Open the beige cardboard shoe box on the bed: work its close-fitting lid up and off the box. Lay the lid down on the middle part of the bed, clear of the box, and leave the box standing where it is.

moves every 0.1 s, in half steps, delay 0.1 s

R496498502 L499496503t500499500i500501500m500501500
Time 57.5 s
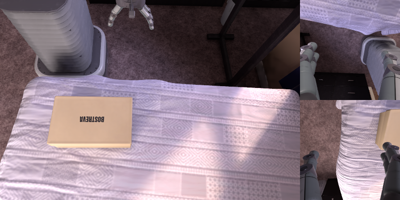C567 R371653312500600500600500503126t500425646i512574647m488574647e293604371 L492651388500600500400500497126t500575645i512426647m488426647e519579478

L496498502498500501500t500494500i500506500m500506500
R499496503 L493498499496498502500t500488500i500512500m500512500
R499496503 L488500495494496506500t500488500i500512500m500512500
L482502492491494509500t500490500i500511500m500511500
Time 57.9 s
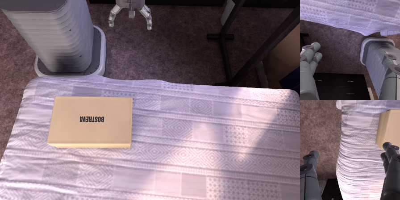C567 R370653312500600500600500503126t500425646i512574647m488574647e294604371 L492651388499600499400499496119t500569646i512432647m488432647e519579478

L477506487489490513500t500493500i500511500m500511500
L473508485485488515500t500495500i500511500m500511500
L468510483482488517500t500495500i500511500m500511500
L462516480479486520500t500494500i500511500m500511500
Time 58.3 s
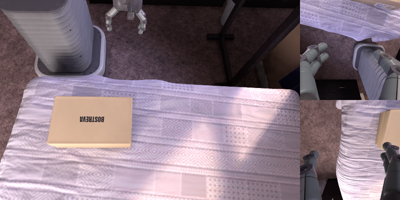C567 R371653312500600500600500503126t500425646i512574647m488574647e294604371 L486653384489599489401488489092t500557646i512448647m488448647e519580480

L460520476479484520500t500493500i500511500m500511500
L456524474479484520500t500492500i500512500m500512500
L456528474479486520500t500491500i500512500m500512500
L459532475479486520500t500491500i500512500m500512500
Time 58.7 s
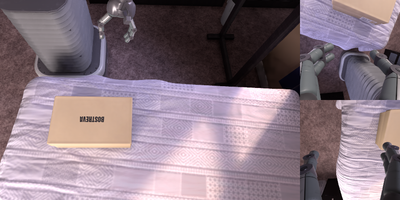C567 R371653312500600500600500503126t500425646i512574647m488574647e294604371 L477658378476593472406470481071t500549646i512461647m488461647e519583482

L460534476479484520500t500491500i500512500m500512500
L460536476479484520500t500491500i500513500m500513500
L464536476478486519500t500489500i500513500m500513500
L462540477478486519500t500488500i500512500m500512500
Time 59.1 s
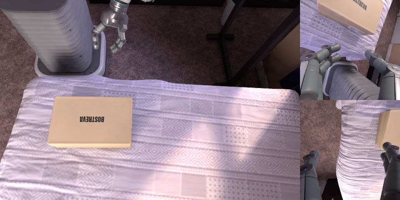C567 R371653312500600500600500503126t500425646i512574647m488574647e294604371 L469666371467583455415453476046t500539646i512475647m488475647e521586481

L465542478479484520500t500487500i500506500m500506500
L468544479479484520500t500487499i500505499m500505499
L471546480479484520500t500486499
L472546479478484519500t500495498i500506498m500506498
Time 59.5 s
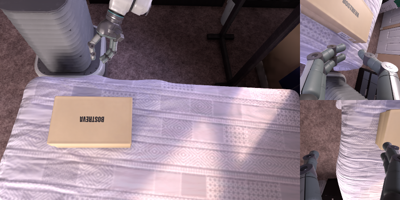C567 R371653312500600500600500503126t500425646i512574647m488574647e294604371 L461676366461570440426437476022t500523646i512484647m488484647e524592476

L472548479478486519500t500487495i500513496m500513496
L475548479479486520500t500497500i500500501m500500501
L479552482479484520500t500492498i500503499m500503499
L481554483479484520500t500504503i500493502m500493502
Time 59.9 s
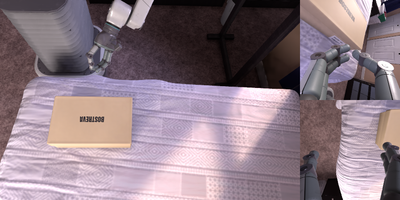C567 R371653312500600500600500503126t500425646i512574647m488574647e294604371 L456686361459555427438425479004t500513643i512492645m488492645e527600466

L484552484480486518500t500502502
L484552484480486518500
L488548486484486516500
L492544489487490514500
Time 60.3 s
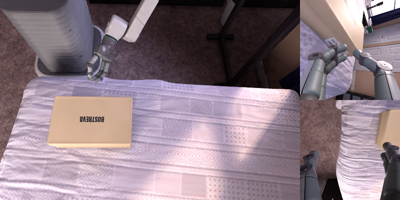C567 R371653312500600500600500503126t500425646i512574647m488574647e294604371 L452699356461535415453413485012t500515645i512486646m488486646e528617457

L492538490490492510500
L493532492490492508500
L495528496494494506500
L498520496
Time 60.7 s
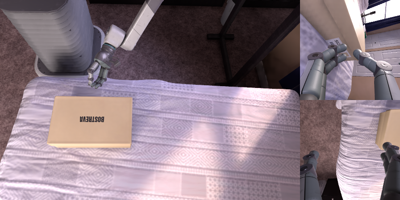C567 R371653312500600500600500503126t500425646i512574647m488574647e294604371 L451707354464526410461409489012t500515646i512486646m488486646e526629452

L498514496498500501500
L499510498
hold
L498498501
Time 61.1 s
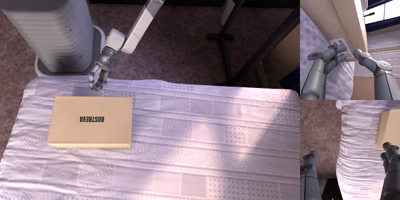C567 R371653312500600500600500503126t500425646i512574647m488574647e294604371 L451711353464524410462408491013t500515646i512486646m488486646e525633450

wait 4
L496496502
L496494502
hold
hold
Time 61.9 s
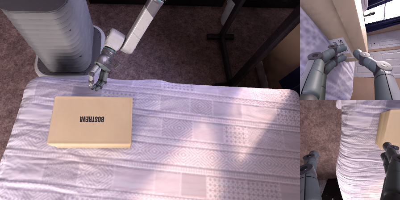C567 R371653312500600500600500503126t500425646i512574647m488574647e294604371 L451711353464524410462408490013t500515646i512486646m488486646e525633450

hold
L500504500
L500514496
L499524489
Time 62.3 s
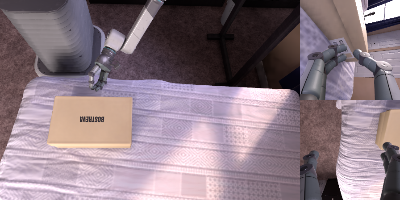C567 R371653312500600500600500503126t500425646i512574647m488574647e294604371 L451712353464524410462408490013t500515646i512486646m488486646e525633450

L500528484
L498526476
L500520470
L500510470
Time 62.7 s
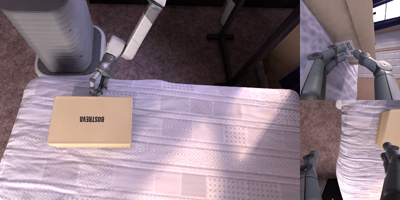C567 R371653312500600500600500503126t500425646i512574647m488574647e294604371 L451718348464524410462408491013t500515646i512486646m488486646e523639447

L498504471
L498500476502498499500
L499498482
L499498487
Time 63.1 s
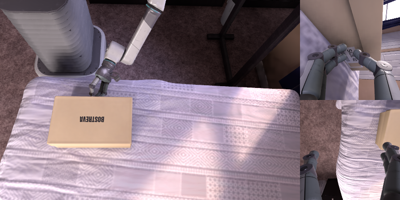C567 R371653312500600500600500503126t500425646i512574647m488574647e294604371 L451720342465525410462408490012t500515646i512486646m488486646e521642444

L499498489t500502500i500497501m500498500
L498496492
L497492495t500503500i500494501m500497500
Lt500504500i500492502m500497500
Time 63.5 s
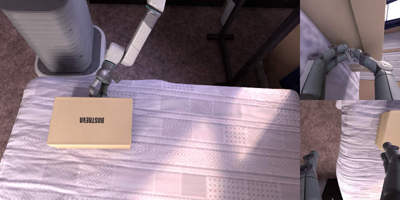C567 R371652312500600500600500503126t500425646i512574647m488574647e294604371 L451720341465525410462408489014t500516645i512487645m488484646e521643444

L497490495t500505500i500492502
L498490496t500507500i500489502m500497500
L498490496t500507500i500489502
L498490496t500508501i500488502m500496500
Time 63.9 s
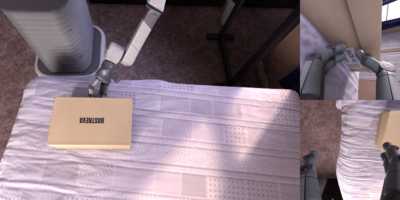C567 R370653312500600500600500503126t500425646i512574647m488574647e294604371 L451719340465525410462408489021t500520645i512482646m488481646e521643444

L496490497t500509501i500489502m500496500
L496490497t500510501i500489501m500496500
L496490497i500491501m500497500
Lt500507501
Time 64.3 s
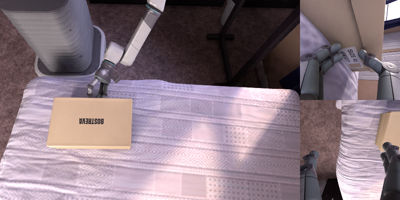C567 R371653312500600500600500503126t500425646i512574647m488574647e294604371 L451719340465525410462408489035t500526645i512472647m488477646e521642444

Li500497501
Lt500504501
Li500500501
Lt500507501i500498500m500497500
L497496495
L497496490t500509501i500496500m500495500
Lt500505501
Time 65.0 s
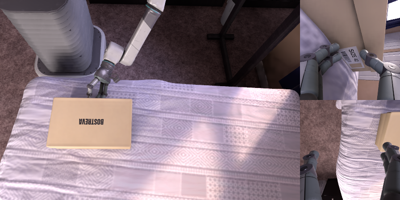C567 R371653312500600500600500503126t500425646i512574647m488574647e294604371 L450719340465525410462408489042t500531645i512469647m488474646e521643444

L497492495t500505500i500496500m500495500
L497490495m500495500
L497490495t500503500
Lm500497500
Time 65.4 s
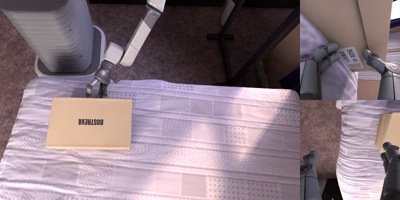C567 R371653312500600500600500503126t500425646i512574647m488574647e294604371 L450718339465525410462408489048t500534645i512467646m488470646e521643444

Lt500499500i500501500m500502500
Lt500493499i500506499m500507499
Lt500488498i500510499m500510498
Lt500488497i500511498m500510498
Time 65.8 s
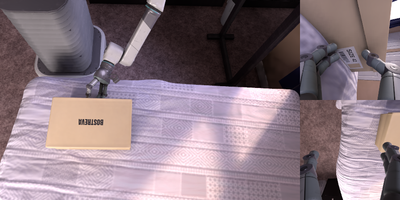C567 R371653312500600500600500503126t500425646i512574647m488574647e294604371 L450718339465525410462408489044t500531645i512467646m488472646e521643444

Lt500505501i500500501m500495501
L497492504t500512502i500494501m500488502
L498492513i500492502
L499492523t500507501i500495501m500495500
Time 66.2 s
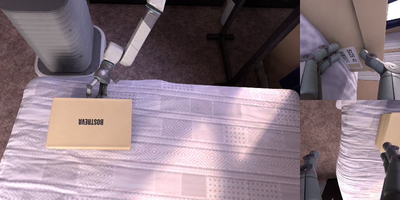C567 R371653312500600500600500503126t500425646i512574647m488574647e294604371 L450718340465525410462408489045t500530645i512468646m488469647e521642444

L498492533t500508501i500496500m500495500
L498486538501494502500t500504501i500500499m500499500
L500478534505484509500t500501500i500501500m500499500
L504470528509474516500i500501500
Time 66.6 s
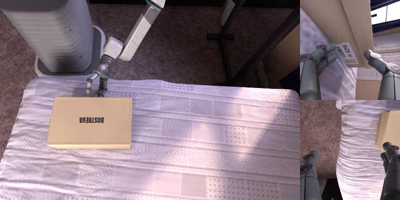C567 R371653312500600500600500503126t500425646i512574647m488574647e294604371 L450716346468525409464408487056t500538646i512464646m488465647e523640447

L508462519513466520500
L512460509515462524500t500499500
L512462498515460524500
L511470492513464520500
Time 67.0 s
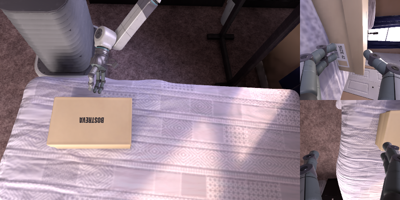C567 R370653312500600500600500503126t500425646i512574647m488574647e294604371 L453708349487531406484406471054t500537646i512465647m488465647e524638450

L505484488510472515500
L500492491508480510500
L498494496
hold
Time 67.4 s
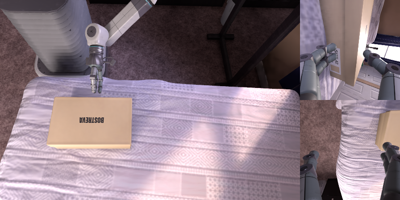C567 R371653312500600500600500503126t500425646i512574647m488574647e294604371 L454706347501538408500408462054t500536646i512465647m488465647e523640449

hold
hold
L498502488498500501500
L495506475t500499500
L495506471t500496499i500503499m500503499
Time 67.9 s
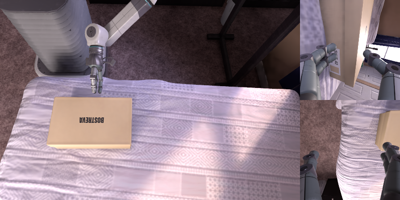C567 R371653312500600500600500503126t500425646i512574647m488574647e294604371 L455706346501538407500407462054t500536646i512465647m488465647e522641449

L497506474t500498500i500502500m500502500
L497504481t500497500i500503500m500503500
L498500488t500491498i500507499m500507499
Lt500498500i500501500m500501500
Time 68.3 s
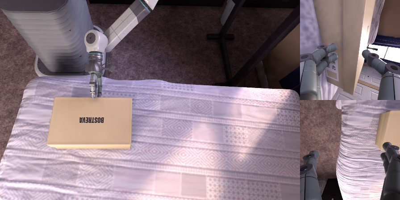C567 R371653312500600500600500503126t500425646i512574647m488574647e294604371 L454708340501537407500407463050t500534645i512467646m488467646e521645446

Lt500502500
Lt500500501i500501501m500501501
Lt500496501i500504501m500504501
Lt500496500
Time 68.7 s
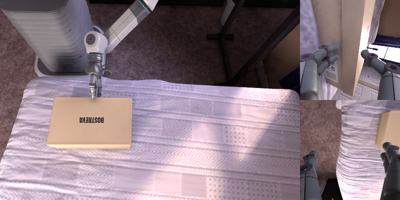C567 R371653312500600500600500503126t500425646i512574647m488574647e294604371 L454708339501537407500407463045t500531645i512469646m488469646e520645446

Lt500495500i500505500m500505500
Lt500495500i500506500m500506500
Li500506500m500506500
Lt500501500i500506500m500506500
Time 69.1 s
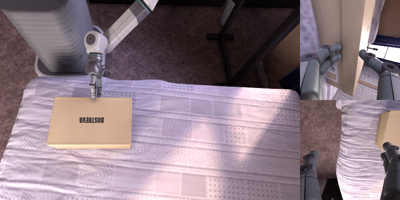C567 R371653312500600500600500503126t500425646i512574647m488574647e294604371 L454708339501537407500407463036t500527645i512474647m488474647e520645446

Li500506500m500506500
Li500506500m500506500
L498498501i500506500m500506500
Li500506500m500506500
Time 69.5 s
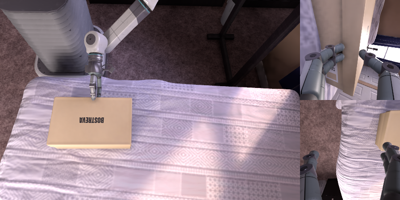C567 R371653312500600500600500503126t500425646i512574647m488574647e294604371 L454708339501537407500407463028t500527646i512481647m488482647e520645446

Li500506500m500506500
Li500507499m500507499
Li500507499m500502499
Li500503499m500503499
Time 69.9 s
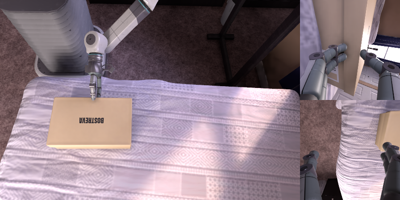C567 R371653312500600500600500503126t500425646i512574647m488574647e294604371 L454709339501537407500407463026t500529646i512486648m488486648e520645446

Lt500490497i500507497m500507497
Lt500484495i500511495m500512495
Lt500480494i500515494m500515494
Li500515493
Lm500516493
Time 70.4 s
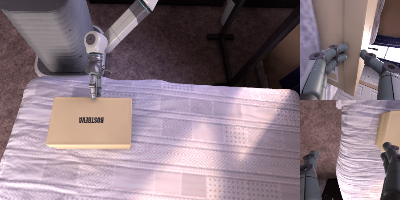C567 R371653312500600500600500503126t500425646i512574647m488574647e294604371 L454709339501537407500407463024t500528645i512486648m488486647e520645446

Li500516493
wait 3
L498496501496500502500
L499494503494500501500
L499492503493500499500
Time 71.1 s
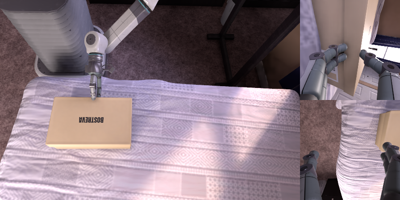C567 R371653312500600500600500503126t500425646i512574647m488574647e294604371 L454708339500536407501407464024t500527645i512486648m488486648e520645446

L498490501
L498486501496500500500
L498482501
L498476501
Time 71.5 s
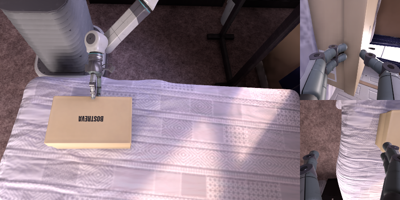C567 R371653312500600500600500503126t500425646i512574647m488574647e294604371 L454707339500533406501406467024t500527645i512486648m488486648e521645446

L498470501500500500500
L498464501502500499500
L498460501
L498458501502500499500
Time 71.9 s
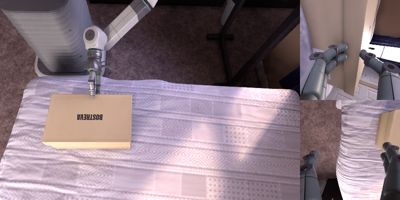C567 R371653312500600500600500503126t500425646i512574647m488574647e294604371 L454701339501534406501406466024t500527645i512486648m488486648e522642447

L498454501
L498452501
L498454501
L499460503
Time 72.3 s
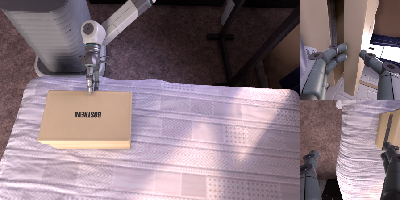C567 R371653312500600500600500503126t500425646i512574647m488574647e294604371 L454691339501535406500406465024t500527645i512486648m488486648e523638448

L499470503
L498482501
hold
hold
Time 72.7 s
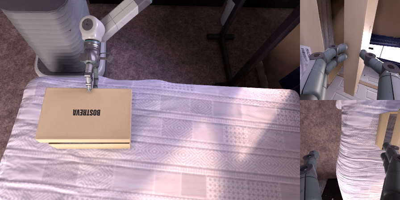C567 R371653312500600500600500503126t500425646i512574647m488574647e294604371 L454687339501535406500406465024t500527645i512486648m488486648e524635448

hold
L508494498500498500500
L519494492500496500500
L533492484501494502500
L545492478503492501500
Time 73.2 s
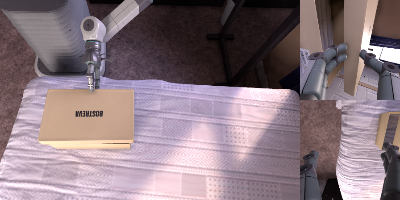C567 R371653312500600500600500503126t500425646i512574647m488574647e294604371 L457686337502535407501407465024t500527645i512486648m488486648e525634448

L562492471504490500500
L576492463504488500500
L590492455504486500500
L598490451503488501500
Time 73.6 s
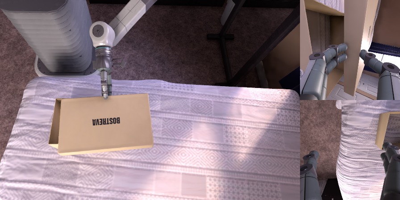C567 R371653312500600500600500503126t500425646i512574647m488574647e294604371 L472685330510539408505408462024t500527645i512486648m488486648e526629449

L602490449503488501500
L606494449504488500500
L605496450504488500500
L606496449504486500500e497506481
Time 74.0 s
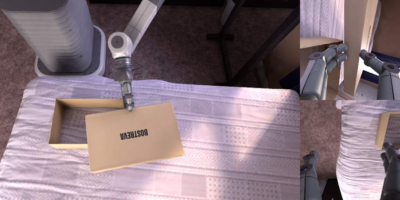C567 R371653312500600500600500503126t500425646i512574647m488574647e294604371 L495685318518542411509409459024t500527645i512486648m488486648e526626449

L604500448503488501500
L604502448503488501500
L603510451504488500500
L601514451504488500500
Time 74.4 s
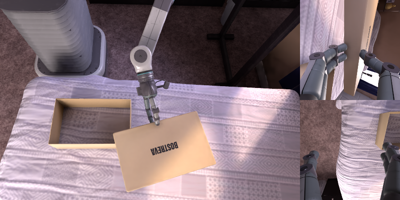C567 R371653312500600500600500503126t500425646i512574647m488574647e294604371 L519686306525545414514411457024t500527645i512486648m488486648e526628445

L598528451503490501500
L588544456502494499500
L567562468
L544574480499498498500
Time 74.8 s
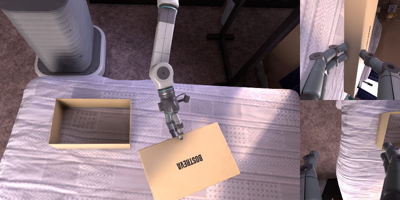C567 R371653312500600500600500503126t500425646i512574647m488574647e293604371 L540695296530547417516412456024t500527645i512486648m488486648e522636437

L522580490
L510574497
L503564501
L501556502
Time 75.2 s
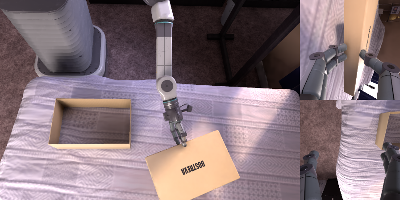C567 R371653312500600500600500503126t500425646i512574647m488574647e293604371 L545712293531546417516411456024t500527645i512486648m488486648e515649431

L499544503
L497536504
L497524504
L496512502
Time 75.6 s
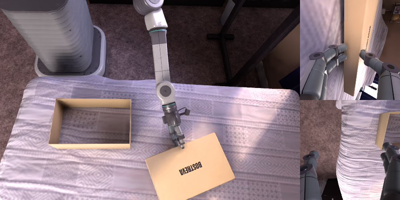C567 R371653312500600500600500503126t500425646i512574647m488574647e293604371 L545721293531546417516411456024t500527645i512486648m488486648e508659429

L499502503
hold
hold
hold
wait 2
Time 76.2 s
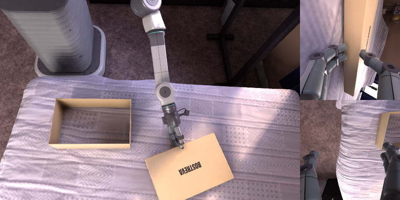C567 R371653312500600500600500503126t500425646i512574647m488574647e293604371 L545724293531546417516411456024t500527645i512486648m488486648e505662428

L496492502
L496490502
hold
L498494501500500500500
Lt500483495i500517492
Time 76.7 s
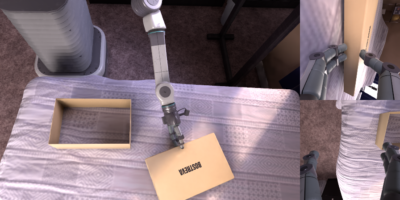C567 R371653312500600500600500503126t500425646i512574647m488574647e293604371 L545723293531546417516411457024t500527645i512486648m488486648e506661429

Lt500487496i500513494m500513495
L497494504t500496499i500504498m500504498
L497490506t500501500i500499500m500499500
L496490509t500501500i500498500m500498500
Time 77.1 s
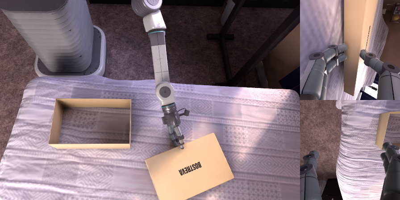C567 R371653312500600500600500503126t500425646i512574647m488574647e293604371 L545723293531547417516412456025t500528645i512486648m488486648e506661428

L496490509i500499500m500499500
L493488513500500500500t500501500i500499500m500499500
L492486518t500503500i500498500m500498500
L489484526t500508500i500489499m500489499
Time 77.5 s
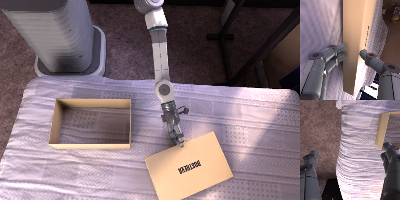C567 R371653312500600500600500503126t500425646i512574647m488574647e293604371 L544722295531547417516412456027t500529645i512484648m488484648e508659431

L490480531t500513500i500481499m500481499
L488462536t500517500i500478499m500478499
L485444543t500515500i500481499m500481499
L485430540t500509500
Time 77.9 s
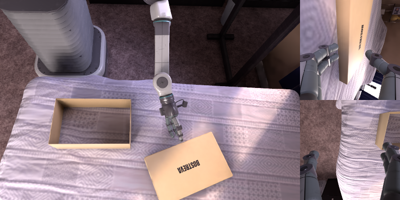C567 R371653312500600500600500503126t500425646i512574647m488574647e293604371 L542716302531547417516411456061t500544646i512465647m488465647e514654437

L486428533t500502500i500494500m500494500
L488428525t500498500
L492436518t500496500
L495450512t500496500
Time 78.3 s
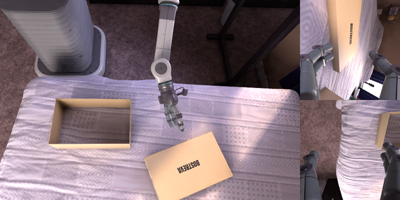C567 R370653312500600500600500503126t500425646i512574647m488574647e293604371 L539702309531547417516412456074t500548646i512457647m488457647e523639445

L495464507
L496480505
hold
hold
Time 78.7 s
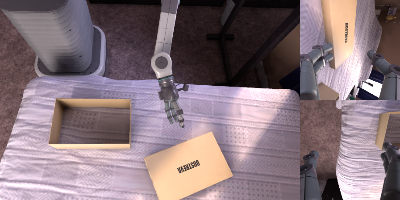C567 R371653312500600500600500503126t500425646i512574647m488574647e294604371 L539696310531547417516412456071t500545646i512457647m488457647e525633447

L499496503
hold
L499496503
L499498503
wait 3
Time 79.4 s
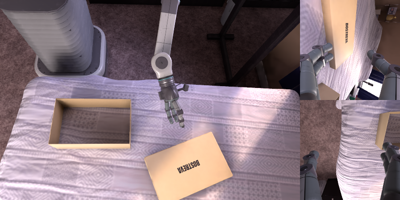C567 R371653312500600500600500503126t500425646i512574647m488574647e293604371 L539696310531547417516412456071t500545646i512457647m488457647e525633447

hold
hold
hold
hold
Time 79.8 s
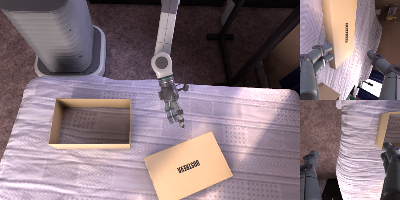C567 R371653312500600500600500503126t500425646i512574647m488574647e293604371 L539696310531547417516412456071t500545646i512457647m488457647e525633447

hold
hold
hold
hold
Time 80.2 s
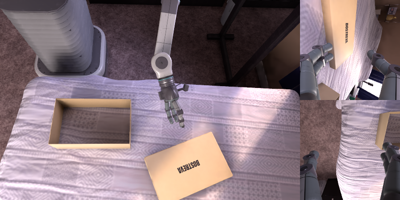C567 R371653312500600500600500503126t500425646i512574647m488574647e293604371 L539696310531547417516412456071t500545646i512457647m488457647e525633447

done
